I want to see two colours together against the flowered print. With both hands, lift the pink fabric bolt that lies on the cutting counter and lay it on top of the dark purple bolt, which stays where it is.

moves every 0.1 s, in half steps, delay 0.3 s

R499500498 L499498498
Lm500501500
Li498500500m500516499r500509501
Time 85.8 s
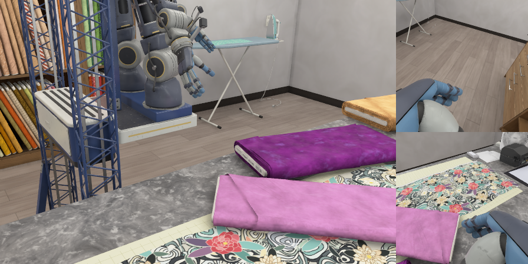C522 R510568512571570497466531411081t513490603i518589604m503590605r489590602e446485594 L519567680568562462480466408081t513510603i518411604m503411605r489410602e420482649

Li496500500m500537488r500536496
Li496500500m501548468r502554473
Li497500500m502537463r502546457
Lm502517472r502523461
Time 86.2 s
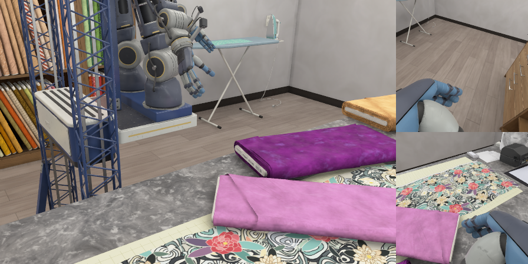C522 R510568511571570497466530411081t513490603i518589604m503590605r489590602e446485594 L519567680568562462480466408081t513510603i517411604m503419605r489415603e420482649

hold
Lm500502494
Lm500500496r500499496
Rm500499500 Lr500499496
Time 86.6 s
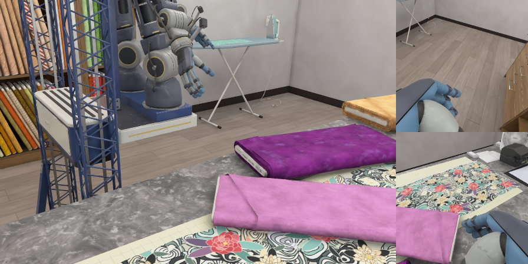C522 R510568511571570497466530411081t513490603i518589604m503590605r489590602e446485594 L519567680568562462480466408061t513510603i513411604m505463568r491467562e420482649

Ri498500500m500484499r500491501
Ri496500500m500463488r500464495 Lm500500499
Ri496500500m501452468r502446473
Ri497500500m502463463r502455456
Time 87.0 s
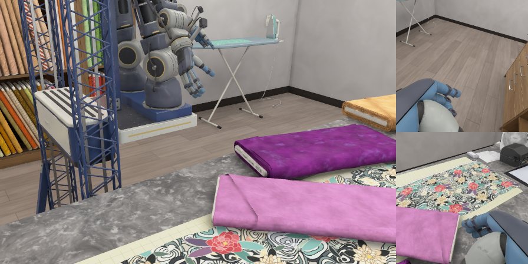C522 R510568511571570497466530411081t513490603i518589604m503589605r489590602e446485594 L519567680568562462480466408061t513511603i513411604m505463563r491466556e420482649

Rm502483472r502478459
Rr501496477
Rm500498494
Rm500500496r500500497
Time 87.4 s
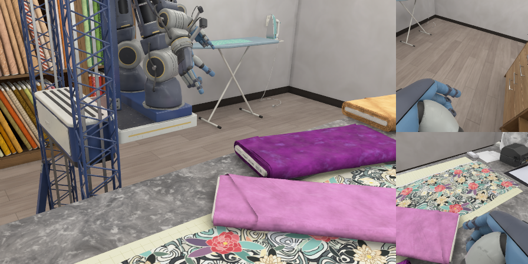C522 R510568511571570497466530411062t513490603i513589604m505539573r491534570e446485594 L519567680568562462480466408061t513511603i513411604m505463562r491466555e420482649

hold
Rm500500498
hold
hold
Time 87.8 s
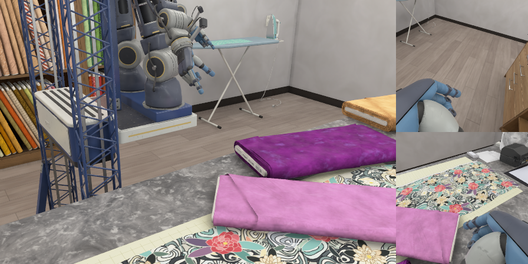C522 R510568511571570497466530411061t513489603i513589604m505537563r492533556e446485594 L519567680568562462480466408061t513511603i513411604m505463562r491466555e420482649

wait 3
L499500498
R497498492500500503500 L504502492501504502500
R493496485498500507500 L510506484505510506500e521498488
R491494472498500514500 L523512471509516511500e540496479
R488492461498498520500 L535518454512526516500
R488492456499498521500 L536522446514530517500
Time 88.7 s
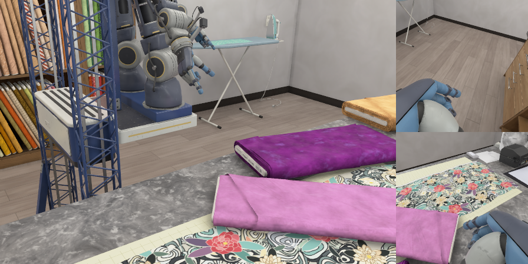C522 R509568511570572497465530411061t513489603i513589604m505536562r491533555e446484594 L519567679567563461478466408061t513511603i513411604m505463562r491466555e420482649

R488492456499498521500 L534524446514528517500
R488494459499496521500 L534524446512528519500
R491494459500494520500 L531524443513528520500
R491494459500494520500 L532526440515528519500
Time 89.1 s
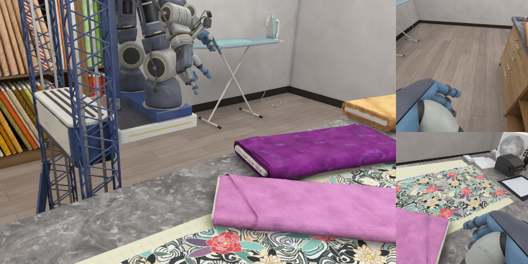C522 R507566502559581496463523410061t513489603i513589604m505536562r491533555e451483590 L526572669551574456465471411061t513511603i513411604m505463562r491466555e430481645

R492496461503494520500 L529526439515530516500
R495498461505492519500 L524526440514530515500
R494500464504492518500 L522526440512528516500
R494498464504490518500 L522528440512528516500
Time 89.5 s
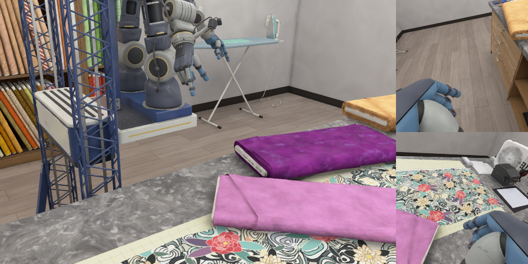C522 R504566494545589499463518409061t513489603i513589604m505536562r491533555e459482584 L533579657530585456451474417061t513511603i513411604m505463562r491466555e441482646

R499496457504486518500 L523532432514532515500
R505500451505484519500 L523536419515536516500
R506508447509480521500 L520540406516542518500
R510512444512474521500 L517544392518546516500
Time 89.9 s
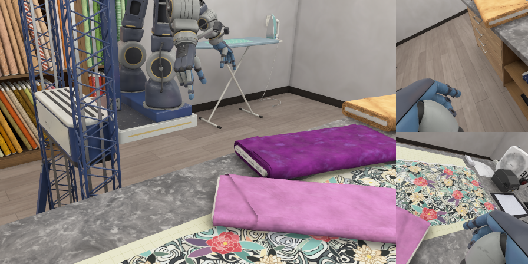C522 R503565486532595505468516407061t513489603i513589604m505536562r491533555e478482580 L537585643510591461436476427061t513511603i513411604m505463562r491466555e451483649

R514516443514470517500 L514544385515546513500
R518522442514466515500 L512542379513546510500
R521528443511464511500 L505540377509544505500
R521532446512462509500 L499538376505542503500
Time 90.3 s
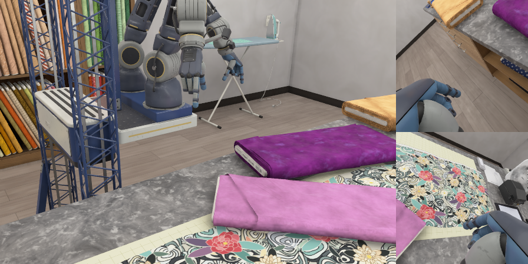C522 R505568474515597517481519404061t513489603i513589604m505536562r491533555e496487569 L541595622487596474418475448061t513511603i513411604m505463562r491466555e467488647

R523536449512462506500 L497534376501538502500
R525540450511460501500 L494532375498536497500e545538454
R524544453509458498500 L489528376493532495500
R521546456508458497500 L485526377491528495500
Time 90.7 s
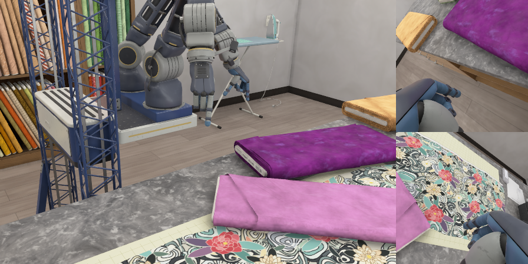C522 R509574462500596529507529404061t513489603i513589604m505536562r491533555e503495552 L542604595476596487407473476061t513511603i513411604m505463562r491466555e481496638

R522548457506456495500 L485524377488526491500
R524552459505456491500 L483522378485522491500
R523556462503454488500 L482520377480518490500
R520558464502452486500 L483520378477516490500
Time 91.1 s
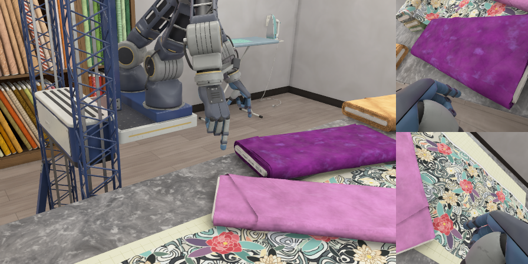C522 R515585452491593534536535414061t513489603i513589604m505536562r491533555e503506536 L540611567476596488403476500061t513511603i513411604m505463562r491466555e490505627

R520560467500452484500 L484518383476512489500e496532430
R519564470498452481500 L486516389474506490500e494534434
R519560475496452478500 L489516399473502491500e496536442
R515554480494456479500 L495514412474500493500e506540459
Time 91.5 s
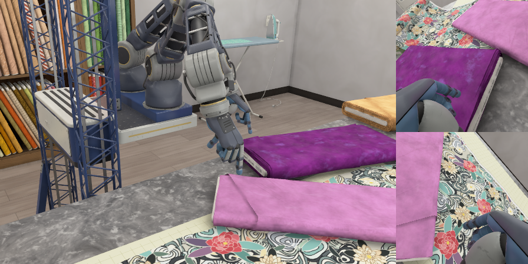C522 R520598443487594533568533434061t513489603i513589604m505536562r491533555e499519521 L537615540481595476403484516061t513511603i513411604m505463562r491466555e491512612

R510548484494462479500 L499510427475498494500e521544478
R510542487494468479500 L503508442478494494500
R507534489494474482500 L506506452479494496500
R506530495493478485500 L506506462482494496500e539546510
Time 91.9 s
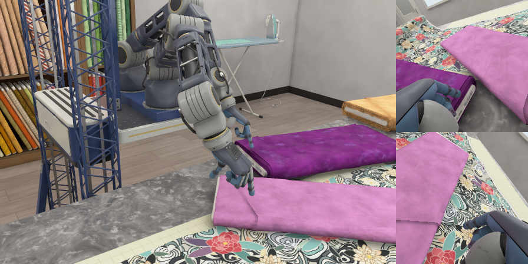C522 R525611438491596526590519461061t513489603i513589604m505536562r491533555e493534510 L535619518485590459402493520061t513511603i513411604m505463562r491466555e491520600

R503524498493482488500 L506504475488494497500e535542513
R503516498494486489500 L505502481490494497500e526534510
R500510497497490492500 L503502488492496499500e519528508
R499506498498494494500 L502502493494498499500e515520509
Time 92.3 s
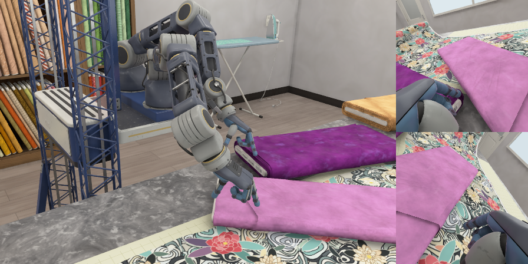C522 R527619435498598520598506479061t513489603i513589604m505536562r491533555e488545505 L536621508490584446401499516061t513511603i513411604m505463562r491466555e498530599

R498502501 Le509512505
R498500501 L499498498
hold
hold
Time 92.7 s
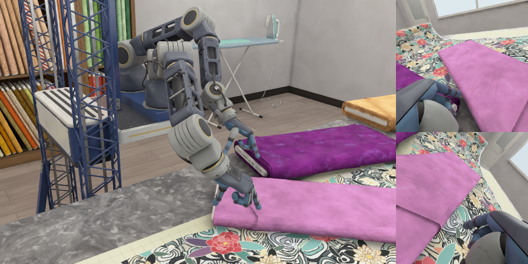C522 R528621435503598517599500486061t513489603i513589604m505536562r491533555e487550503 L538622505492581442401500514061t513511603i513411604m505463562r491466555e503536601

hold
L497498502
hold
R496494501500498500500
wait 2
R497500502
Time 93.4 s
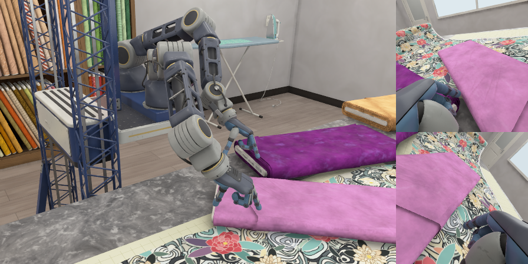C522 R528622435503598517599500485061t513489603i513589604m505536562r491533555e487550503 L538622505492581442401500514061t513511603i513411604m505463562r491466555e503537601

Le510510510
Le524526521
Le532538531
Le533544533
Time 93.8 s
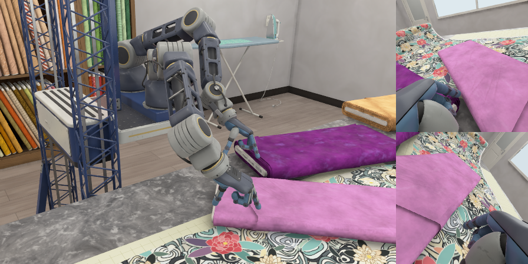C522 R527621435502598517599500486061t513489603i513589604m505536562r491533555e487550503 L538622505492581442401500514061t513511603i513411604m505463562r491466555e503537601

Le532550531
L497498500e529552531
Le527558527
Le524560527
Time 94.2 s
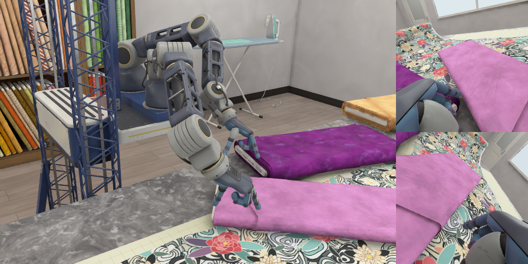C522 R527621435502598517599500486061t513489603i513589604m505536562r491533555e486550503 L538622505492581442401500514061t513511603i513411604m505463562r491466555e509544607

R497500502 L497502502e520562525
R495518507 L494518505e514556517
R492538509 L490540510e507540509
R493552508 L492552509e504538502
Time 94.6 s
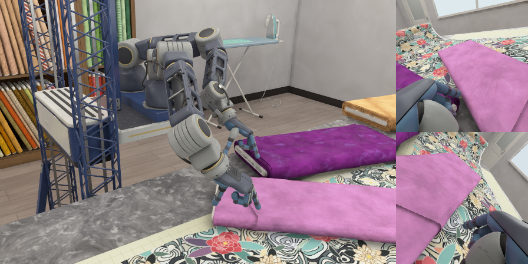C522 R527621435502598517599500486061t513489603i513589604m505536562r491533555e486550503 L538621505492581442401500514061t513511603i513411604m505463562r491466555e515556613

R495556504 L495556504e501538494
R498552501 L497554502
R498544501 L497544500
R497532500 L497532500
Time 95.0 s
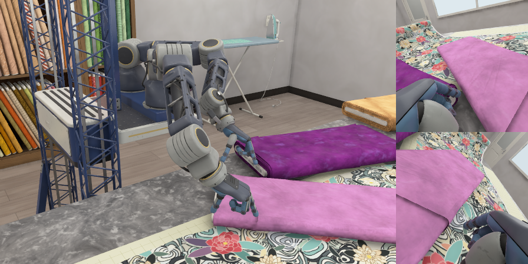C522 R527629436502598517599500486061t513489603i513589604m505536562r491533555e486553502 L537629506492581442401500514061t513511603i513411604m505463562r491466555e517566615

R497520502 L496522498
R502508519507500499500 L496510482
R503502536514500499500 L493502462
R504500540516500498500 L492498458
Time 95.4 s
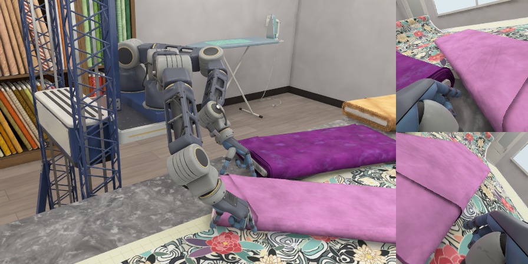C522 R527639436502598517599500486061t513489603i513589604m505536562r491533555e486560501 L536640506492581442401500514061t513511603i513411604m505463562r491466555e517573614

R502498539515500496500 L492496463e486518465
R504498538513498497500t505500500 L489496463e486524473
R505500539513496497500t508500501i505499501 L485490461t509499502e486518473
R501498540513494497500t511499501i507498502 L478482462t512498502i505501501e488514479
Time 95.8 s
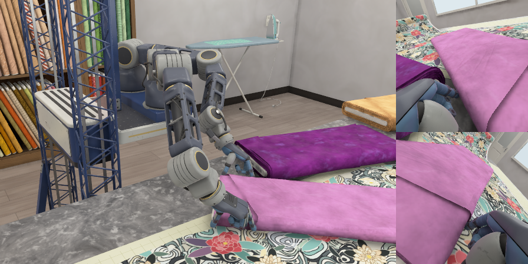C522 R527641442503597525599500486061t509490603i510589603m505536562r491533555e486558501 L536641500492581442401500513062t509511603i511411603m505463562r491466555e514575608

R494490538510494497500t513498501i508496503 L468476466496510498500t515498502i506502501e492506481
R479488532508492497500t515497500i509495503 L455472472499516498500t517498502i507503502e495486491
R464486526t516497501i509493504e491480502 L441472480500520497500t518498502i508504503e499474493
R447490524t517498500i510493504e495480504 L429476487500524497500t517498501
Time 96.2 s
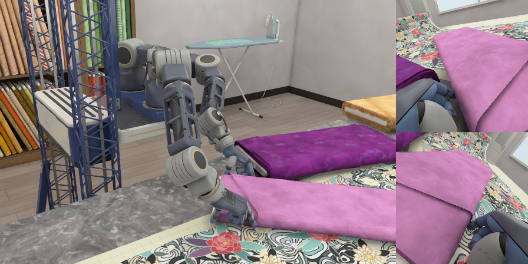C522 R527639446505595531599501483061t504491603i508593601m505536562r491533555e485555502 L536641497493582443401499511063t502511601i508409602m505463562r491466555e513579606

R436492522503490498500t517499500i511494503e495484504 L421480493500526497500t516499501i509506503
R429496520t517501501i511494503e496492501 L417484494502528496500t514499501i510506504
R430500517t515502501i512495503e494498499 L416490497503528498500t512499500i510507504
R431502516t513504501e494502499 L416492497502530499500t508499500i511507504
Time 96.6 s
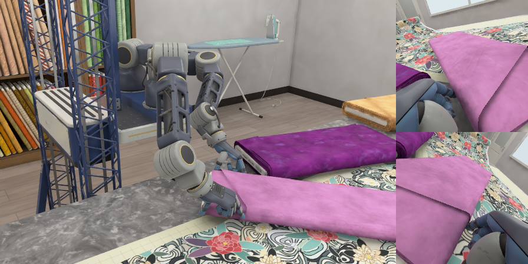C522 R519636448505594533599500484063t508488602i508590603m505536562r491533555e483550502 L527638496488583445402499520062t511510603i508408602m505463562r491466555e514575606

R430502517i511498502e493504498 L416492500502530499500t506500500i512509504
R430502517504494499500t508506502i511499501e486506498 L416490500503530498500t498501500
R431500516t507507502e486510495 L416492500503532498500t491501500i513508504
R433500515i511500500e488510497 L418494499500532497500t489501500
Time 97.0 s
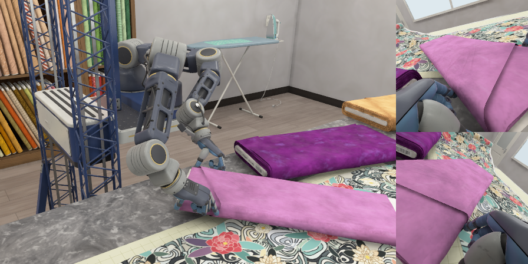C522 R503635449504594533599500486063t516485602i511586605m505536562r491533555e481549502 L512637498482585450406500534061t523509604i508409602m505463562r491466555e514573608

R436502515t505508502i511501500e489514496 L423494499500530497500i514507503
R444510513502494499500t505508503e486518495 L432502500502526499500
R459518512i511502500e491524495 L442512497502522499500t498500500i515504502
R471520512t504508502i510504499e496524495 L456514496499518498500t499500500i515500501
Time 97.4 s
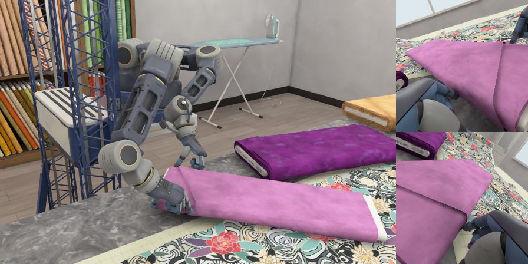C522 R487635450504594534599500487062t517486602i513586605m505536562r491533555e478551502 L497637501475587456413500548060t517510604i509412604m505463562r491466555e514570607

R483518511t503507502i510505499e499522496 L469512496497516500500i514498500
R492512499494496499500e502510499 L479504506i514497499
R498504484487496500500t503505502i509504499e503504500 L488498520i513496498
R498498468478496502500i508503499 L496494537i512494497
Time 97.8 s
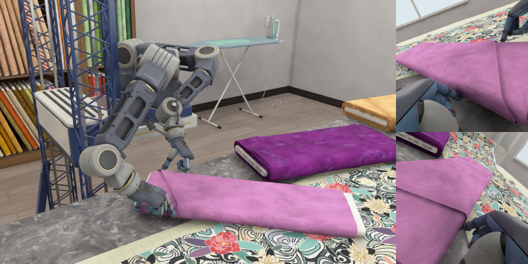C522 R477638451504594534599500488059t516489603i514586605m505536562r491533555e475556501 L487640502472588461418499557057t513510603i512418606m505463562r491466555e513571605

R494496457474498503500t497499500i503503499e498498501 L503494549499504498500i507491497e520504548
R494496457476498501500t495496499i496500500e493500501 L504498550i497492497e519508546
R494498464481498502500t495495498i491499500 L502498542i490495498e514504540
R496498478488500501500 L501498524i489497499
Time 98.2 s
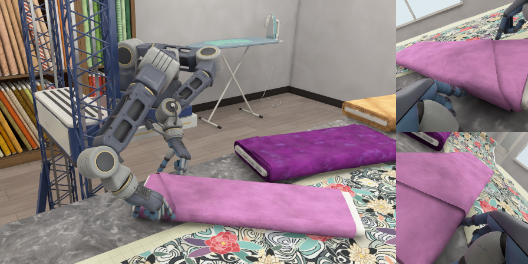C522 R476640447503597525599500489056t518494605i522590604m505536562r491533555e475557500 L485641507470587461421500561057t513510603i524418606m505463562r491466555e515572609

Ri495498500 Li493498499
Li495497499
Ri499500500
hold
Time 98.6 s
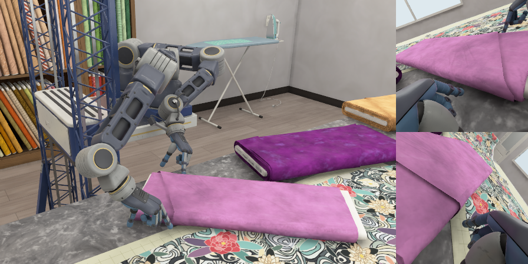C522 R475640439501599511599500490060t513491604i515590604m505536562r491533555e474557500 L486640515470587462421500561059t513510603i518413605m505463562r491466555e518573617

hold
hold
L497498502
hold
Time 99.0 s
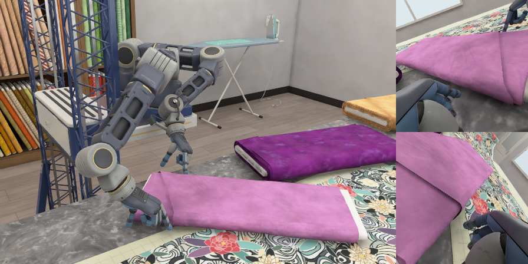C522 R475640439501599511599500489061t513490603i513589604m505536562r491533555e474557500 L486640515470587462421500562060t513510603i513412604m505463562r491466555e518573617

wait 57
Le501516504
Le503534513
Le501544514
L498498504
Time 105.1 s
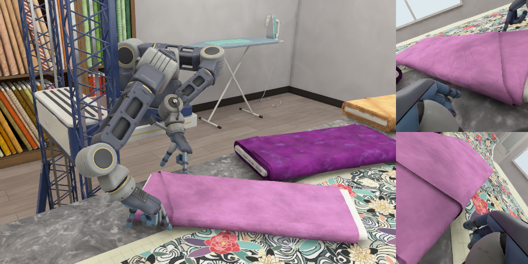C522 R475640439501599511599500489061t513490603i513589604m505536562r491533555e474557500 L486640515470587462421500562060t513510603i513412604m505463562r491466555e518573617

R497502500497500500500 L499500511e501514512
R506496498 L507494509500498500500e503506513
R519490498500500500500 L521492501498494501500e502500509
R538490496 L538492493497488500500
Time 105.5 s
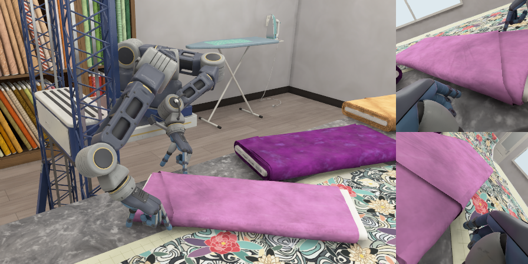C522 R475640439501599511599500489061t513490603i513589604m505536562r491533555e474557500 L485640516470587462421500562060t513510603i513412604m505463562r491466555e518580620

R555496492502502499500 L554496488496484501500
R565498489504502499500 L563500483496480501500
R568498490503502500500 L566500484496478501500
R567500491502502499500 L566498484494478502500
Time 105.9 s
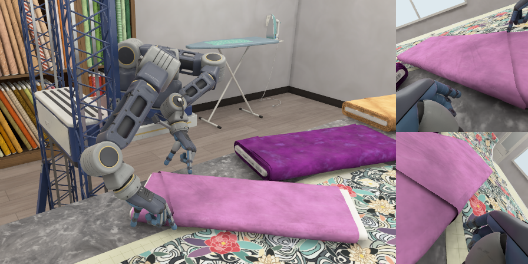C522 R479639438501599510599500490061t513490603i513589604m505536562r491533555e476556500 L491639516472587459418500558060t513510603i513412604m505463562r491466555e519580622

R568500493503502498500 L566498484494480502500
R567500491503502500500 L566500484496480501500
R567498491503502500500 L566500484496478501500
R566498494504502499500 L565500479496478501500
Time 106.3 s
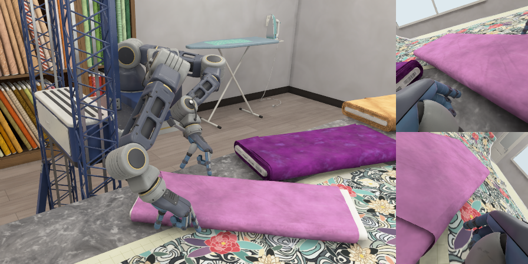C522 R495639435502599512599500488061t513490603i513589604m505536562r491533555e483558501 L506639512477585452410501544060t513510603i513412604m505463562r491466555e519583623

R567500498506502498500 L566500477496480501500
R564498501509502498500 L561498475496482501500
R556498504510502497500 L551498475496482501500
R541502504 L538502480496486501500
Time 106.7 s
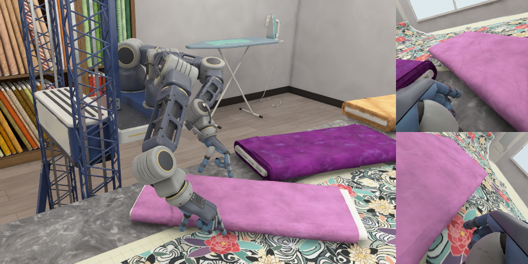C522 R510639433502599515599500486061t513490603i513589604m505536562r491533555e489562501 L521639507484583447404501529060t513510603i513412604m505463562r491466555e518584620

R526506500504500499500 L524506489497492500500
R515504506504500499500 L513506490
R504504518509500498500 L501502482500498500500
R502498529510500497500 L494498477
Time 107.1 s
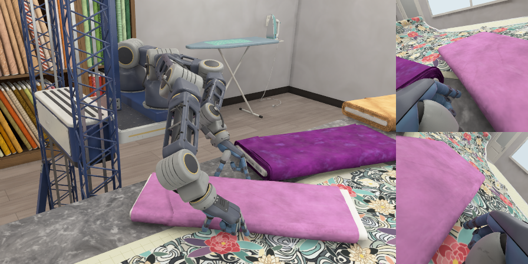C522 R523640434503598521599500485061t513490603i513589604m505536562r491533555e492569501 L533640502490581442401500517060t513510603i513412604m505463562r491466555e516586615

R502498539513500497500 L493498475
R507498545514500499500 L493496478
R507500548514498499500t508499501e527474509 L490496477
R507502551513496497500t510499501i506498502e527476509 L486498473t508499501
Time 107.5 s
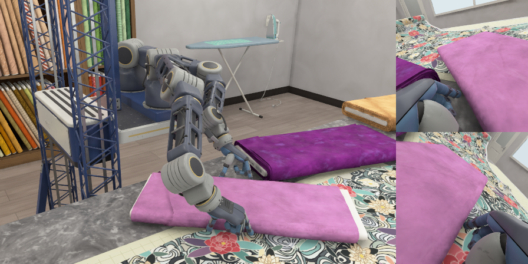C522 R525641437504596527599500485061t511490603i512589604m505536562r491533555e493569502 L535641498491581442401500515060t512510603i513412604m505463562r491466555e514587610

R509502551512496496500t512498500i507497502 L484498470t512499502i505500501
R510502548512494496500t515498501i508495503 L481498469t514498502i506501501
R511502547512490496500t517498500i509494503 L480494468t517498503i507502502
R509506544510490497500i510493504 L480496465t519497503i508503503
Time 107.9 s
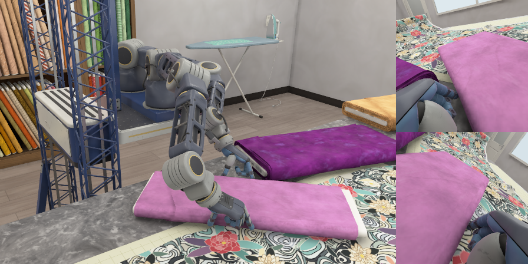C522 R525640444505594534598501482061t504491603i508592602m505536562r491533555e497563503 L536641497493582443401500512063t502512601i508410602m505463562r491466555e513586608

R508506539510492497500t521498500i511492504 L479496463t521497503
R507504535i511491505 L479496463t523497503i509505503e486512475
R506502531508490497500t521499500i512490505 L478490466t526496503i510507504e487516480
R507494528t522500500i513490505 L479480470t528495503i511508504e491506482
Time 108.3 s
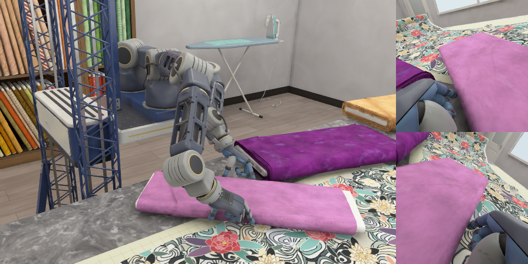C522 R526640449507592539598501481062t504490602i508593601m505536562r491533555e499560504 L536641495493582443401500511064t501512601i508408602m505463562r491466555e512586606

R506486523t520502500 L482472474t529495502
R504472522504494499500t520503501i514491504 L483458475t530494502i512508504
R504458522t517505502 L486442478t531492502i512508504
R505444519i515492504 L486430478t529490502i513507504
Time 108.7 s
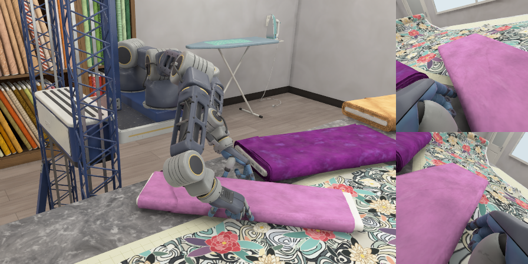C522 R527639451507591541598500483063t507487602i508590603m505536562r491533555e499559504 L535641493492582444401499512064t503512601i508408602m505463562r491466555e511588605

R505436519t517506502 L487422480t527489502i513507503
R503434520t515506502i515491503 L485422481t524488502e499466493
R505438519t515507502i515492503 L487426480t523486502i512505502
R504448518 L484438480t521485503
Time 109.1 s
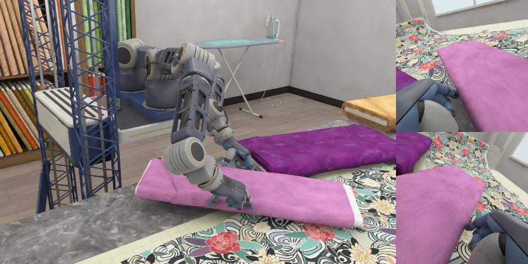C522 R527630451507591541599500483063t506488602i510589603m505536562r491533555e499552506 L535632493492582443401499514065t511515601i510412604m505463562r491466555e512582605

R503460513t514507503i506498501 L485450481t518485502e495464487
R496472501t498499500i493508497 L499472498t497498501i498494498e499474496
Rt494496500i490510497 L498488501t486507500i493491497
R497496500i491508497 Lt484509499i493491497
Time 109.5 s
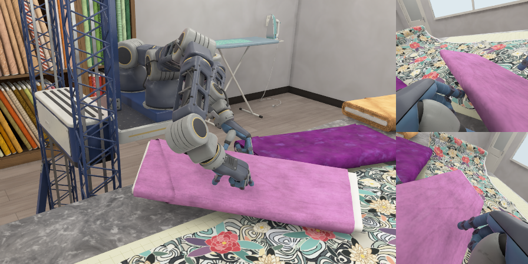C522 R528617454507590543599500485053t517492603i523579607m505536562r491533555e500544508 L533617490491581442401500515053t529506604i521419607m505463562r491466555e513575605

Rt497497499 Lt486507499i494493498
Lt490503499i496496498
Ri499502499
hold
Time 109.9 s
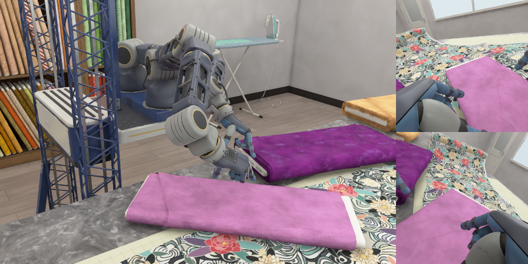C522 R528614454506590543599500485058t514491604i515586605m505536562r491533555e500542509 L533614490491581442401500515055t522507604i517415606m505463562r491466555e512572604

Li500499500
hold
hold
hold
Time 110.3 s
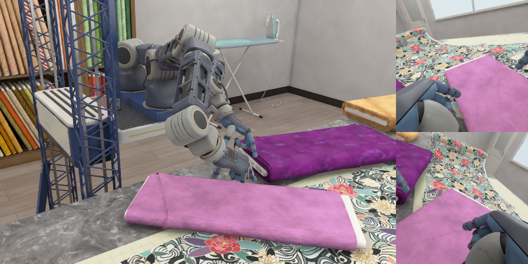C522 R528614454506590543599500485059t513490603i513587605m505536562r491533555e500542509 L533614490491581442401500515060t513510603i513412604m505463562r491466555e513572604

hold
hold
hold
hold
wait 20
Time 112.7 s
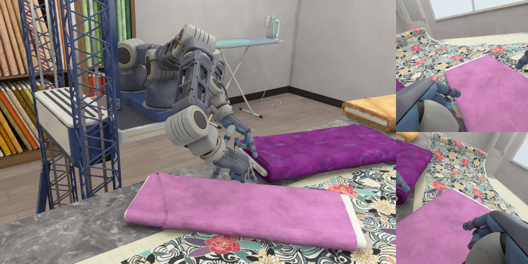C522 R528614454506590543599500485060t513490603i513588604m505536562r491533555e500542509 L533614490491581442401500515061t513510603i513411604m505463562r491466555e513572604

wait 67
R491500482493500501500 L501500512500502500500
R485502461487502503500 L503502523502506499500
R478508443481504502500 L505510532504508499500
R474518431475504504500 L507518538504510499500
R473532427475504504500 L508532539504510499500
R478544433477502503500 L508544537504510499500
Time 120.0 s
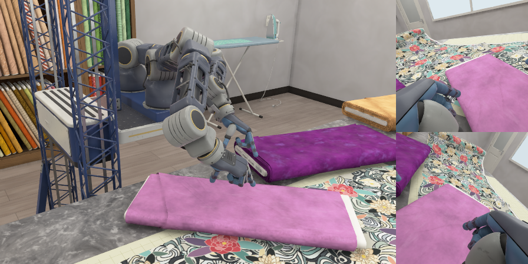C522 R526614448506593537599500484060t513490603i513588604m505536562r491533555e498544508 L534615493490582443402500518061t513510603i513411604m505463562r491466555e514572607

R481556449481502502500 L504554528
R486560465486502501500 L502562519502504499500
R492562483 L500564510e498546504
R496560495 L499560506
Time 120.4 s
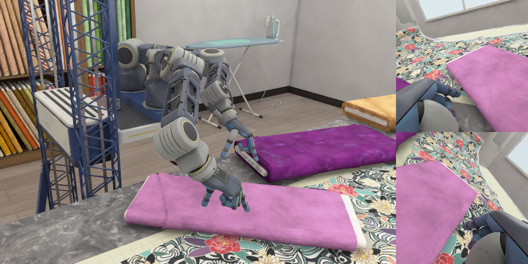C522 R521623432503598520598500482060t513490603i513588604m505536562r491533555e492556503 L536623501487583447403500525061t513510603i513411604m505463562r491466555e517574615

R497548500 L497546502
R498532501 L497532500
R501518507502500499500 L497520500
R500512516507500499500 L498512501
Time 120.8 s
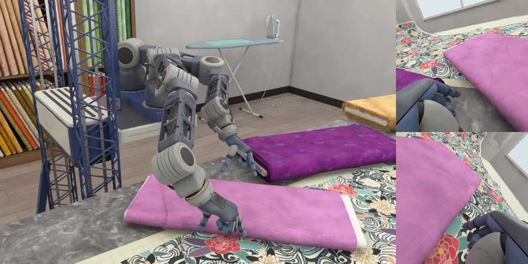C522 R519637428503599516598500482060t513490603i513588604m505536562r491533555e488569501 L536637503486584447403500526061t513510603i513411604m505463562r491466555e517583616

R500504526516502498500 L497504500
R502500534523504494500
R500498536526506495500 L498498497
R498500537528506493500 L498498497
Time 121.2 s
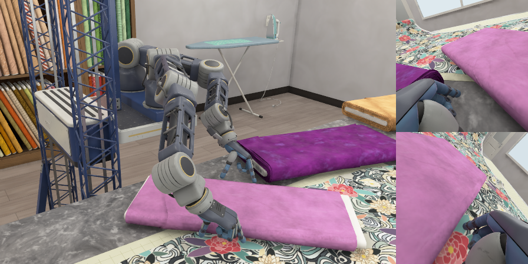C522 R520641431504598520598500481060t513490603i513588604m505536562r491533555e488573501 L536641503486584447403500526061t513510603i513411604m505463562r491466555e516586616

R498500537526506495500 L496498495
R497498535522506496500t503500500i502502499e511488501 L495498491
R500498533512504496500e526470507 L492498483
R502498532i502503499 L490496477
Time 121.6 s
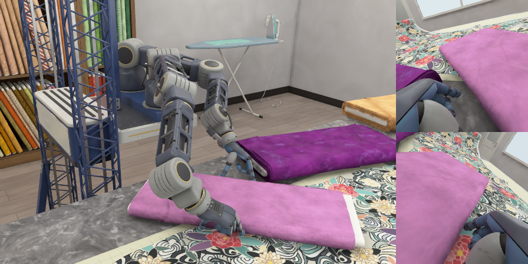C522 R520641439509592538597500477060t511489603i512588604m505536562r491533555e487573500 L536641502486584447403500526061t513510603i513411604m505463562r491466555e516586615

R505498532502500499500t505500501i504502500 L487496470500502500500t504500500
R507500535t508500500i506502500 L483498465t508499501
R511500537t510500500i507501500 L479498460t512498502
R514502537t513499500i509499502 L476500460t514497502i506501501
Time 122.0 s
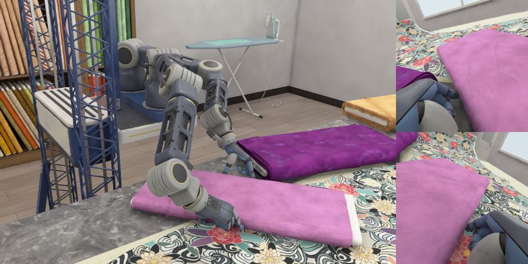C522 R520641444512589544596500473060t507490602i508589603m505536562r491533555e491568501 L536641500487584448403500525062t505512602i508411603m505463562r491466555e515586612

R514504537i510498502 L475500459t516497503
R515502539503492498500t515499501i510496503 L474500460t518497503i507503502
R513502533t518499501i512494504 L473500465t522497503i508504503
Rt520500500i512492504 Lt523496503i509505503
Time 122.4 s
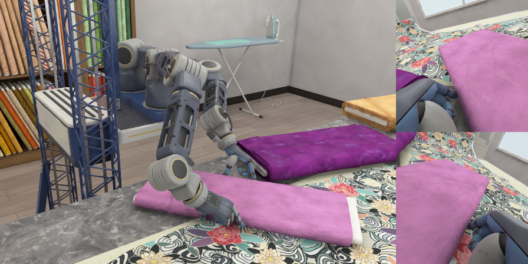C522 R520641448513589544595501470060t505492602i508593601m505536562r491533555e494561503 L536641496488585448403500523063t501512601i508409602m505463562r491466555e513585608

Rt521501500i513492504 Lt525496503i509507504
Rt520502500i513491504 L480494478t527496503i510508504
R506504518t516502500i513491504 Lt529495502i511508504
Rt512502501i513490505 Lt529495501i511509504
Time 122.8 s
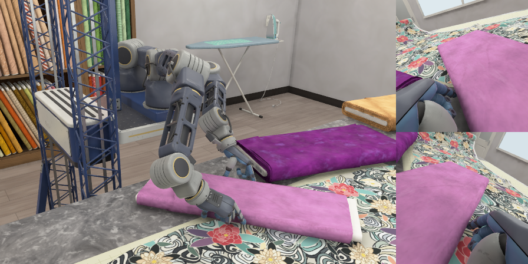C522 R521640450513589544596500471061t507491602i509593602m505536562r491533555e496559503 L536642494487585449403500524063t502511602i508407602m505463562r491466555e512586606

Rt513502500 Lt525494502i510509504
Rt512502500i512489504 Lt524493501
Rt510502500i511489504 Lt524492501i508509503
Rt505503500i511488504 Lt524492501
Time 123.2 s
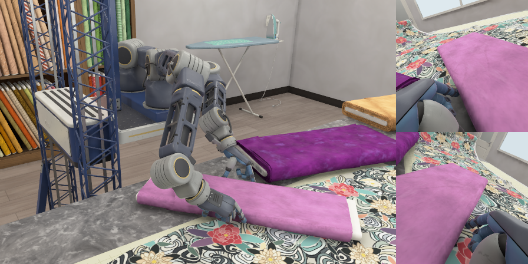C522 R522640450513589544596500472061t510491603i512592602m505536562r491533555e496559503 L535642494487585448403501525064t510512602i512409603m505463562r491466555e512586606

R505502519t507503500i510488504 L483492478t523491501
R504500522t503503500 L481488476i506509503
R505492519t507502501i510487505 L483480478t522490501
R506484518t509502501 L484472480t521489501i506509503
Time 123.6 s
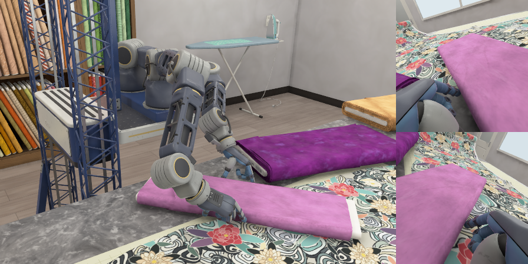C522 R522640451513589544596500472061t509491602i513591603m505536562r491533555e496559504 L535642494487585448403501525064t514513602i514410603m505463562r491466555e512586606

R505470516i511486505 L486458483
R505456516i512487504 L488444484t520487502
R502444516t510503501 L488434484t520486502i506507502
R504436515 L486426483t517485503e499466493
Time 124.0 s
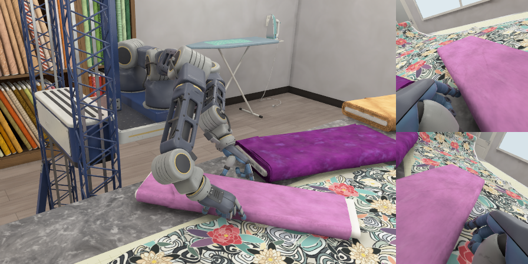C522 R522638451513589544596501471060t506491602i512590603m505536562r491533555e497556504 L534639493487585448403501525064t515514602i514412604m505463562r491466555e512585605

R504432515 L486422483t516484503i507505501e498466491
R499434506t508500501i499503499 L493430491t510488502i501501501e499466493
R497444500t501497501i492510497 L500444500t490503500i496495499
R497458500t498496501i491510497 L498456501t485509499i495493498
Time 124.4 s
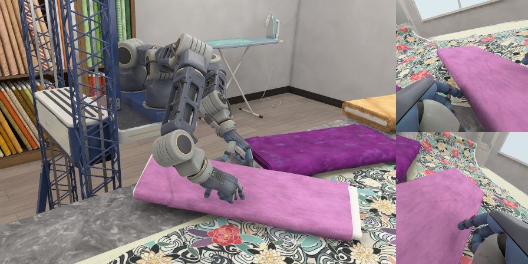C522 R523625453513588545596500473052t511493602i522579607m505536562r491533555e498548506 L533625491486584448404500527053t528506604i518417606m505463562r491466555e513578605

R497472500t500497500i494507498 L498472501t485510498i495495498
Rt498499500i496503499 L497492502t489506498
Rt499500500
hold
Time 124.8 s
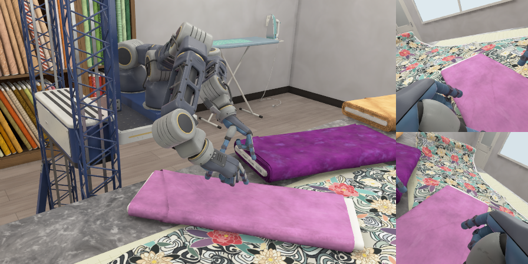C522 R523614453512588545596500474060t514490603i515587604m505536562r491533555e498541509 L533614490486584447403500526055t521506605i515413605m505463562r491466555e513571605

hold
Lt499501500
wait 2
R493500485496500501500 L501498507
R491504466490500503500 L505502516498502501500
R488510449485498504500 L507510525
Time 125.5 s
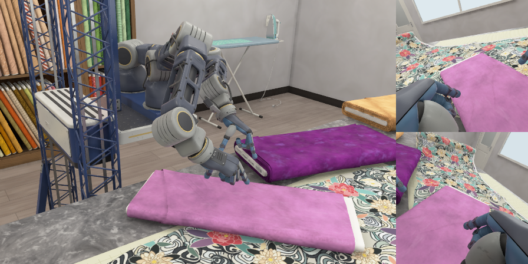C522 R523614453512588545596500474061t513489603i512589604m505536562r491533555e498540509 L533614491486584448403500526061t512511603i513411604m505463562r491466555e513570605

R486520440482498504500 L509520531496502501500
R485534438480498503500 L509532531
R486546443481498505500 L509544528497502500500
R488556456487500503500 L506554521e505544519
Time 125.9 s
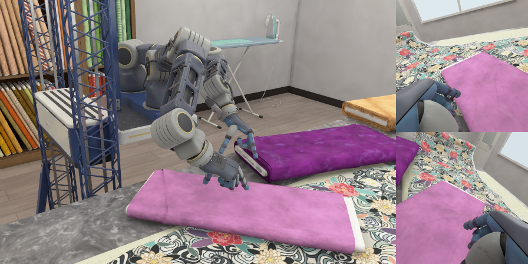C522 R521616446510591539597500474061t513489603i512589604m505536562r491533555e496545507 L534616494485584447404500527061t512511603i513411604m505463562r491466555e515571608

R491562469490500500500 L504562515498502501500e501546514
R495564484 L502564509e498540507
R498560497 L499562506e496536501
R497546500 L498546501e495528497
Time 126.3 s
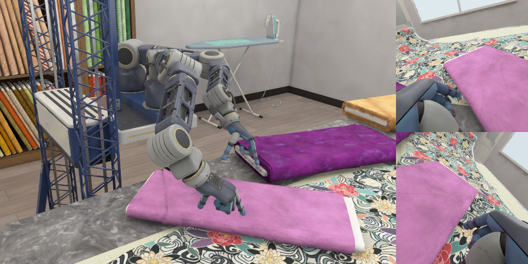C522 R519626433507596528597500476061t513489603i512589604m505536562r491533555e490560502 L537625499484582445404500528061t512511603i513411604m505463562r491466555e517578615

R498534501 L497534500e495524497
R498522501 L497520500
R498512501498500501500 L498514501
hold
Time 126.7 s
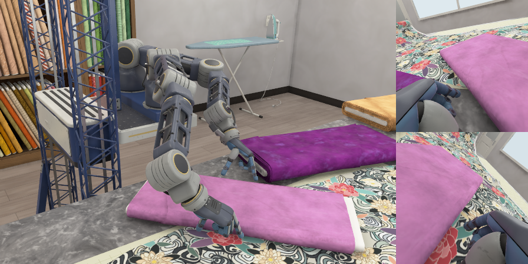C522 R518639431507596526597500476061t513489603i512589604m505536562r491533555e486573500 L537638500483582445404500529061t512511603i513411604m505463562r491466555e516585615

R498500501
hold
hold
L497498500
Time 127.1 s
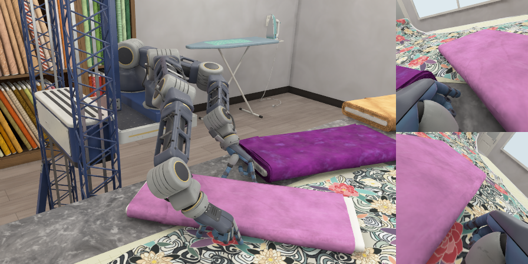C522 R518643431506597525597500476061t513489603i512589604m505536562r491533555e486575500 L537642500483582445404500529061t512511603i513411604m505463562r491466555e515588615

R497500500 L497500500
R497504500 L498504501
R498506501 L497506502
R498504501 L496506501
R498498501 L498496501
hold
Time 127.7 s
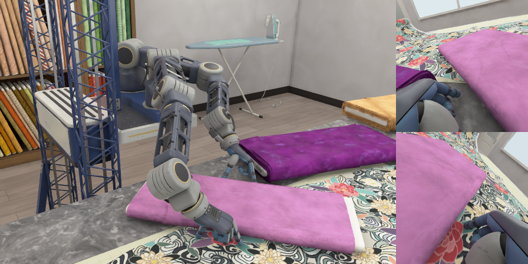C522 R518643431506597525597500476061t513489603i512589604m505536562r491533555e486577500 L537643500483582445404500529061t512511603i513411604m505463562r491466555e515588615

hold
L497498500
Rt500501500
Ri501500500
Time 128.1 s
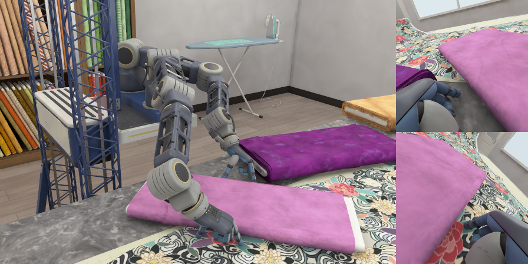C522 R518643431506597525597500476062t513489603i512589604m505536562r491533555e486577500 L537643500483582445404500529061t512511603i513411604m505463562r491466555e515588615

R497498502502500499500
R500496510504500499500 L497496500
R502494519509500498500
R503496526516502495500 L496496498
R501498530523504494500 L496498495
R500500533527504492500 L495498491
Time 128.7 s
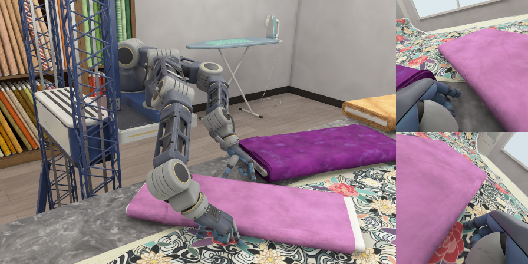C522 R518643432506596527597500476060t513490603i513588604m505536562r491533555e486576500 L537643500483582445404500529061t512511603i513411604m505463562r491466555e515588615

R502502534527504492500i500502499 L493498485
R502502532522504493500 L491498479
R503502530516502495500t502499500 L489496473
R507504532510500497500i505502500 L484498467t505499501i503500501
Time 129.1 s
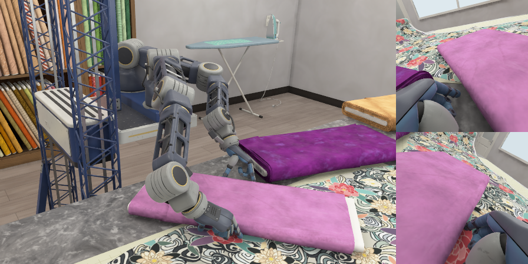C522 R519643439511590541596500473059t512490603i512587604m505536562r491533555e485577500 L537643499483582445404500529061t512511603i513411604m505463562r491466555e515588613

R512506534t508499500i506502500 L480498462t509498502
R513506536t510499501i507501501 L476498460t512497502i505501501
R514508537t512499500i508499501 L474500460t515497503i506501502
R514508537t514498500i509498502 L474500460t518497503i507502502
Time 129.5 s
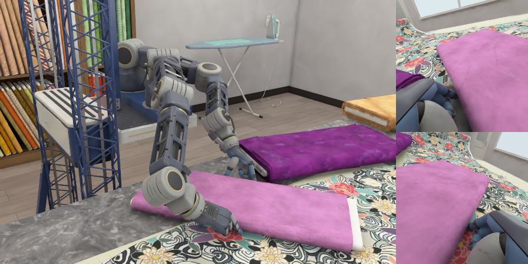C522 R519643443516585551595500469060t506490603i508589603m505536562r491533555e486575500 L537642496484582446404500527063t504512601i508410603m505463562r491466555e513588609

R513508536t516498500i510496503 L472498461t520496503i508504503
R513506530t517498500i511495504 L473496465t522496503i509504503
R511500524t518498500i511493504 L475492471t524496503i509505503
R510492523t519499500i512492504 L476484476t525496503i510506504
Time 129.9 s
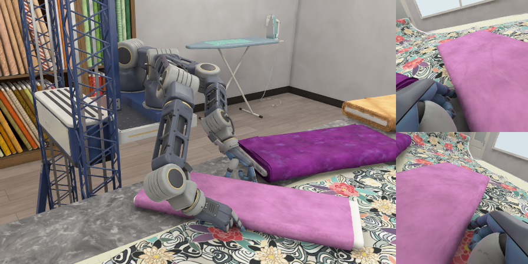C522 R520643446517585550595500468061t505491602i508593601m505536562r491533555e489568501 L537642493485583446403500526064t501512601i508408602m505463562r491466555e512587606

R508484519t520500500i513492504 L478478479t527496502i511507504
R506480518t518502500i513492504 L480474480t527495502
R505482516t518504501i514492504 L481476482t526494502i511507504
R507490515t512505501 L482482481t525493502i511506503
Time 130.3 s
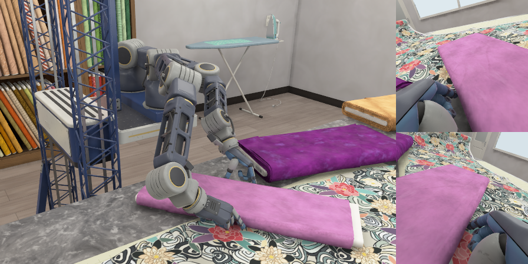C522 R521642448517585550595500469062t507490602i508592602m505536562r491533555e491566501 L536641491485583446404500527062t504511602i509409602m505463562r491466555e511587604

R507496515t509505501i513492503 Lt524492502
R507498515503496498500t511504501i513493503 Lt522491502i510504502
Rt506505501i513492503 Lt521490502
Rt505504501 Lt520489502
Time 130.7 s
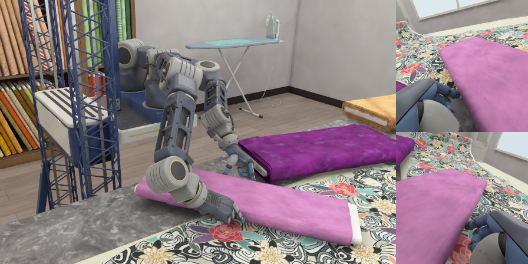C522 R521638448516585551595501470062t511488602i511590603m505536562r491533555e491563502 L535638491484583446404500528063t511514602i512412604m505463562r491466555e512585605

Rt507504501 L485490484
R506494518t503504501i513491504 L485486484t519489501
R507486525t507503501i513490504 L486480485t517488501i506504501
R508478527t508503501 L486472485t516488502
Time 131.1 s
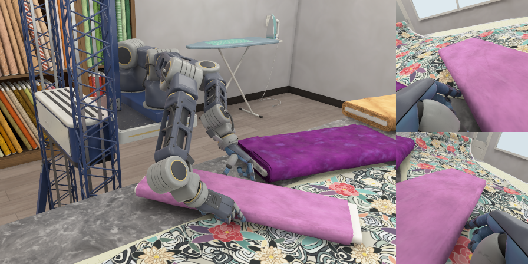C522 R521638449516584551595501469061t509490602i512591603m505536562r491533555e491563502 L535638490484583446404500528063t516513602i515412604m505463562r491466555e512585605

R508472527t509503501i514489504 L486464485t516488502
R507462522i514489504 L485456484t518487502i507502501
R506456518i514489504 L485448481t518486502e497482490
R505452516i514489504 L485444481t518486503
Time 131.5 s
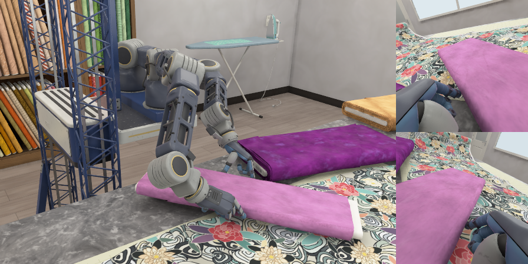C522 R522636450516584551595501469061t507490602i512590603m505536562r491533555e493559503 L535635491484583446404500528063t515513602i514412604m505463562r491466555e512583605

R505450516i514488504e511470511 L484444482t518485503
R505452516 L484444482
R505458516 L485450481t517485503i508501501
R504466515i514487504 L485458481t517484503
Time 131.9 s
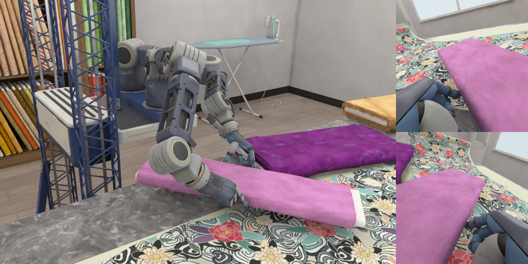C522 R522627451516584551595501468061t507490601i512590603m505536562r491533555e494551504 L535626491484583446404500528063t514513602i513412604m505463562r491466555e513579606

R505476516 L485468484t517484503i508501501
R504486518 L485480484
Ri514485505 L486488483t517485503
hold
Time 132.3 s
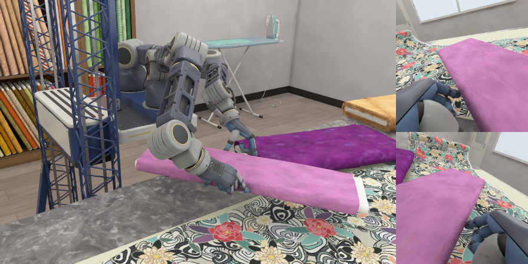C522 R522618451516584551595501468061t508490602i512591603m505536562r491533555e494546506 L535617491484583446404500528062t513512603i512411604m505463562r491466555e514573606

Ri514484505
R505498516 Li508504502
R509498518i513483505 L489492486497500500500
R514498525503490498500 L494490492i509504502
R522494531503488498500 L500486500496498498500i509504502
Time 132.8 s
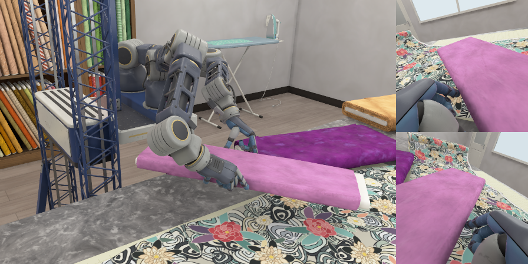C522 R522616451516584551595501468060t508491602i513591603m505536562r491533555e494545506 L535616491484583446404499528061t512510603i512410603m505463562r491466555e514572606

R531490539500486497500 L506482508496496498500t519486502i509504502
R540488548500484497500i513483505 L514482517497496500500i509504502
R549488556502482499500 L520482525497494500500
R559492566503482498500 L526484533496490498500t519485502
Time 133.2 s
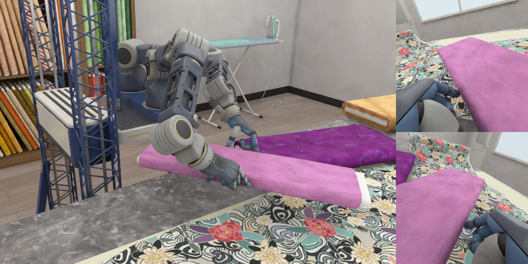C522 R524616452516584552595501469061t508490602i513590603m505536562r491533555e496544507 L537615493485583446403499526061t512511603i512411604m505463562r491466555e514572608

R567496572503480498500t506504501 L534488540496490498500e513506536
R573498577503478498500t508504501e554480534 L539492546497488500500t520484503
R577498582503476498500 L541494549497488500500
R578500584503476498500 L544494549497488500500
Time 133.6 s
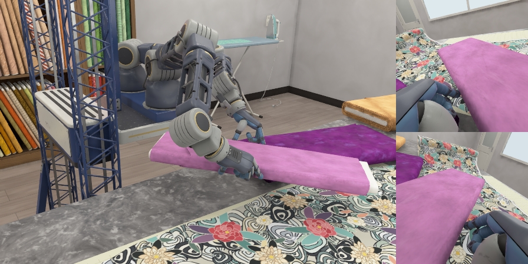C522 R534614461513584552597501475061t508489601i513589604m505536562r491533555e503538512 L543613502489583445402500520062t512512603i512411604m505463562r491466555e517569616

R578496584500476497500t506504501 L544490549497486500500i509504501
R577500585500478497500t508503501i513483504 L544490549496486498500
R577498585503478498500t507503501 L545490548496486498500t519484502
R577498585503476498500t508503501 L547492547497488500500i509504501e503502530
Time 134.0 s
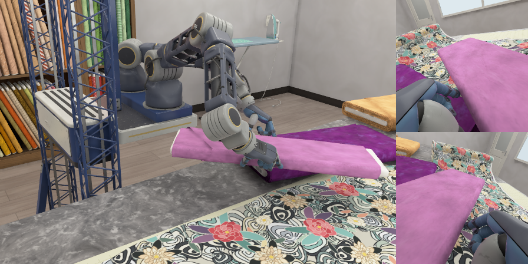C522 R550614474507584554599501486060t509490602i513589604m505536562r491533555e513534519 L555613516494583444400499510061t513511603i512411604m505463562r491466555e520570627

R575498586503476498500t507504501i512485504 L548492549499488498500e502504532
R575500589503476498500t505504501 L548492549497486500500e501502530
R575498589503476498500t506504501i512487503 L549490546496486498500t518481503i510501500e502500522
R575496589503478498500t507504501 L550490545498486497500i510500500e500500520
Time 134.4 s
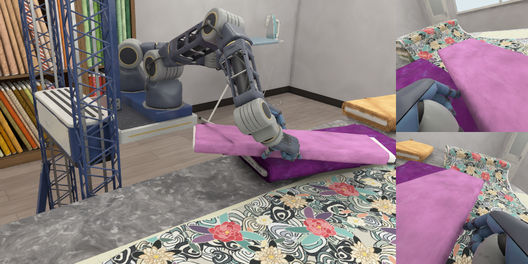C522 R566614488501585553600501497060t509489601i513587605m505536562r491533555e521531526 L567613530500583444400499499062t513512603i512413604m505463562r491466555e522570637

R575498589503478498500t507503501 L550492545498486497500i510500500e499502521
R573500590504476499500i512487503 L551494546496486498500t518481503i510499499
R571500587504476499500t506503501 L550492545497488500500t518480503i510499499
R565498583503478498500t507503501i512488503 L546488540499488498500i510498499
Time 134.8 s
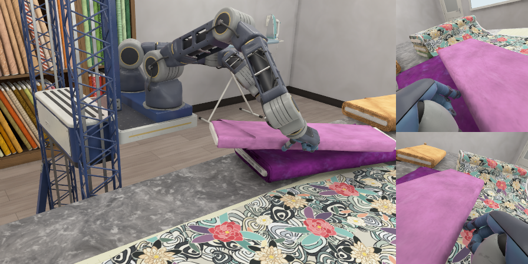C522 R583613502495585553600501508059t509490602i513587604m505536562r491533555e530531534 L579613544507583444401500487062t513512603i513412604m505463562r491466555e522570646

R558502577502480499500e537520534 L544492534498488497500i510498499
R550512570502480499500e536528530 L539504528498490497500t518481503i510498499
R543520565504482499500t506503501i512489503e531534524 L534516521498492497500i510498499
R537522560504482499500t506503501 L531516517498492497500t518481503i510498499
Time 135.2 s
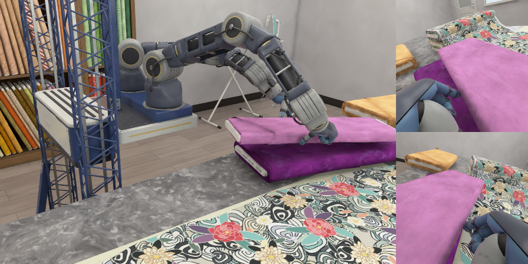C522 R599614516490584553598501519059t509490602i513587604m505536562r491533555e537534540 L590613558512583445403499477061t513511603i513411604m505463562r491466555e521569652

R529520553502484499500i513490502 L524512511498494497500i509498499
R521516547502486499500i513491502 L519506505498496497500i509498499
R514510540503486500500t504503501i513491502 L516504500499496496500i509498499e501516489
R507506535t507503501i513492502 L511500494t518483503
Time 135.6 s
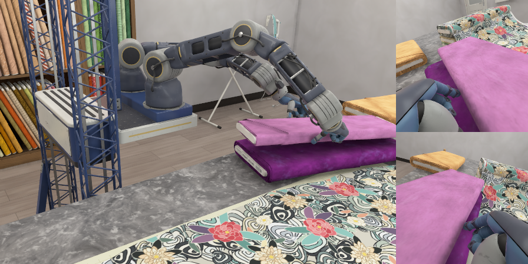C522 R610617526486584552597500526059t509490602i513587604m505536562r491533555e543541544 L599617567516583446405499470061t512510603i513410603m505463562r491466555e521571654

R501506530i513492502 L507498489i509498499
R496514524t508502501i513492502 L503504485496500495500t519484502
R493526521i513492502 L501518482t519485502
R493528521i513492502 L500520480t519486502i509499499
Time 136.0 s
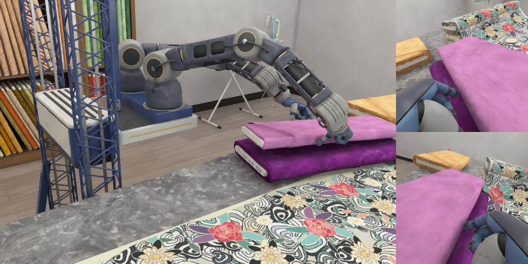C522 R615621531484584551596501529059t508491602i513589604m505536562r491533555e546545546 L602621571517583447406499467060t512509604i513409603m505463562r491466555e521574655

R493522521i513493502 L501516482t520486502i509499499
R493518521i513493502 L499510483t521487502
R492514519503490500500 L498504481t521488502
L498500481t521489501i508501500
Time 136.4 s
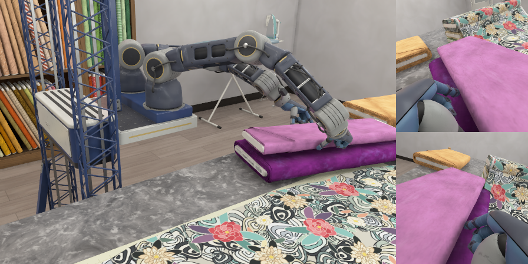C522 R616625531484584551596501529058t508492602i513590603m505536562r491533555e547548546 L603625571518583447406499467060t511508604i513408603m505463562r491466555e521577655

Ri512492502 Li507501500
R492506522 L500498480t520490501i507501500
Ri511492502 Lt520490501i506501500
R494506518498492501500 L496496482t520490501i506501500
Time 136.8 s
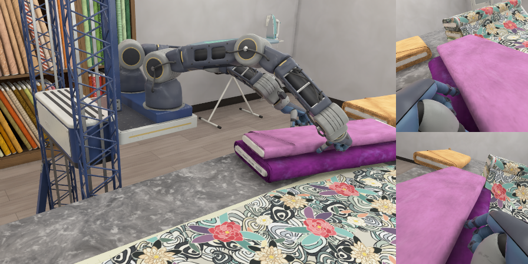C522 R616627531485584552596499529058t509493603i514591603m505536562r491533555e547550545 L603627571519582447406500467060t512508604i514408602m505463562r491466555e521578655

R497504505493492498500i511493502 L492496496i506501500
R503500490485492497500i510493502 L487496513t520491501
R507494474478492494500i509493502 L482494529i505501500
R510488461474494493500t501500501i505495501 L480490546t513494500i502500499
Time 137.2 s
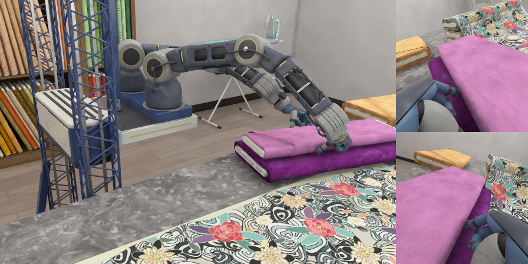C522 R616627531485585551596499529058t509493603i515591603m505536562r491533555e547550545 L603627572519582447406501467061t513509604i514408603m505463562r491466555e521578655

R513486455473498491500t495497501i501501499 L479488552t510498499i496499499e488498555
R513482455475498491500t495497500i496506498 L480486549t504501499i494498499e487500551
R508468461485498494500t499497500i492508498 L482474539t487507499i494498499
R501452469493500498500t501498500i492507498 L483454526t481508499i496498499
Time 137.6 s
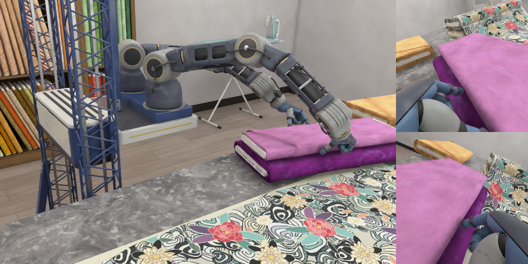C522 R618627525487592538595500532053t516493603i524581607m505536562r491533555e547550545 L600627578519582446405501468052t527503605i520412605m505463562r491466555e520577663

R490434477t501499500i494506498 L475434514t484507499
R478418482499500498500i496503499 L470418503t491504499
R462412481i497501499 L458412492
R450414478e474438505 L449414487e491448512
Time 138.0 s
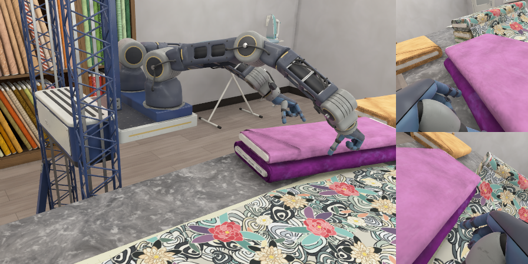C522 R620621516490596526594500533059t513490603i517586605m505536562r491533555e546548544 L596621586519582446406500467057t522506604i514411604m505463562r491466555e517574672

R448422479e475446507 L448424485e492456509
R453434486 L453436486e494462502
R463450488 L463450488
R475468491 L473468491
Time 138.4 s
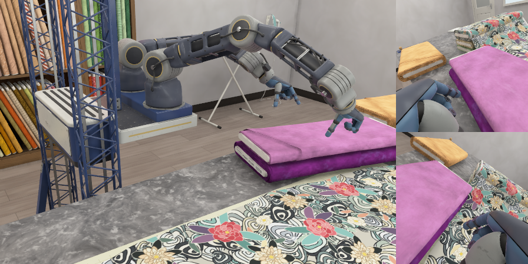C522 R613603511491596526595500533060t513490603i513588604m505536562r491533555e541535545 L588603585519582446406500467061t513510603i513411604m505463562r491466555e516562676

R486484495 L486484495
hold
hold
hold
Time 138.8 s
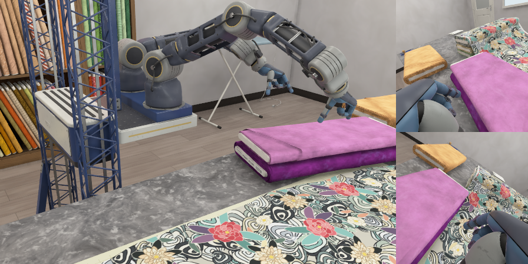C522 R606592509491596526594500533060t513490603i513589604m505536562r491533555e537527546 L580593583519582446406500467061t513510603i513411604m505463562r491466555e514555677

hold
hold
hold
hold
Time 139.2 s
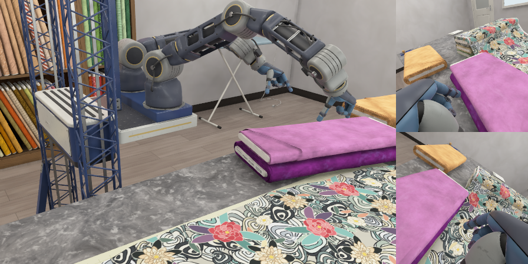C522 R605592508491596526594500533060t513490603i513589604m505536562r491533555e536527545 L580592583519582446406500467061t513510603i513411604m505463562r491466555e514555677

hold
hold
hold
hold
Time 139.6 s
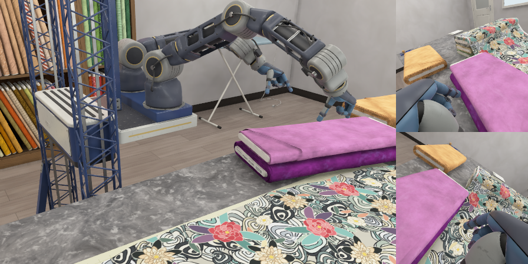C522 R605592508491596526594500533060t513490603i513589604m505536562r491533555e536527545 L580592583519582446406500467061t513510603i513411604m505463562r491466555e514555677

hold
hold
hold
hold
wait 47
done
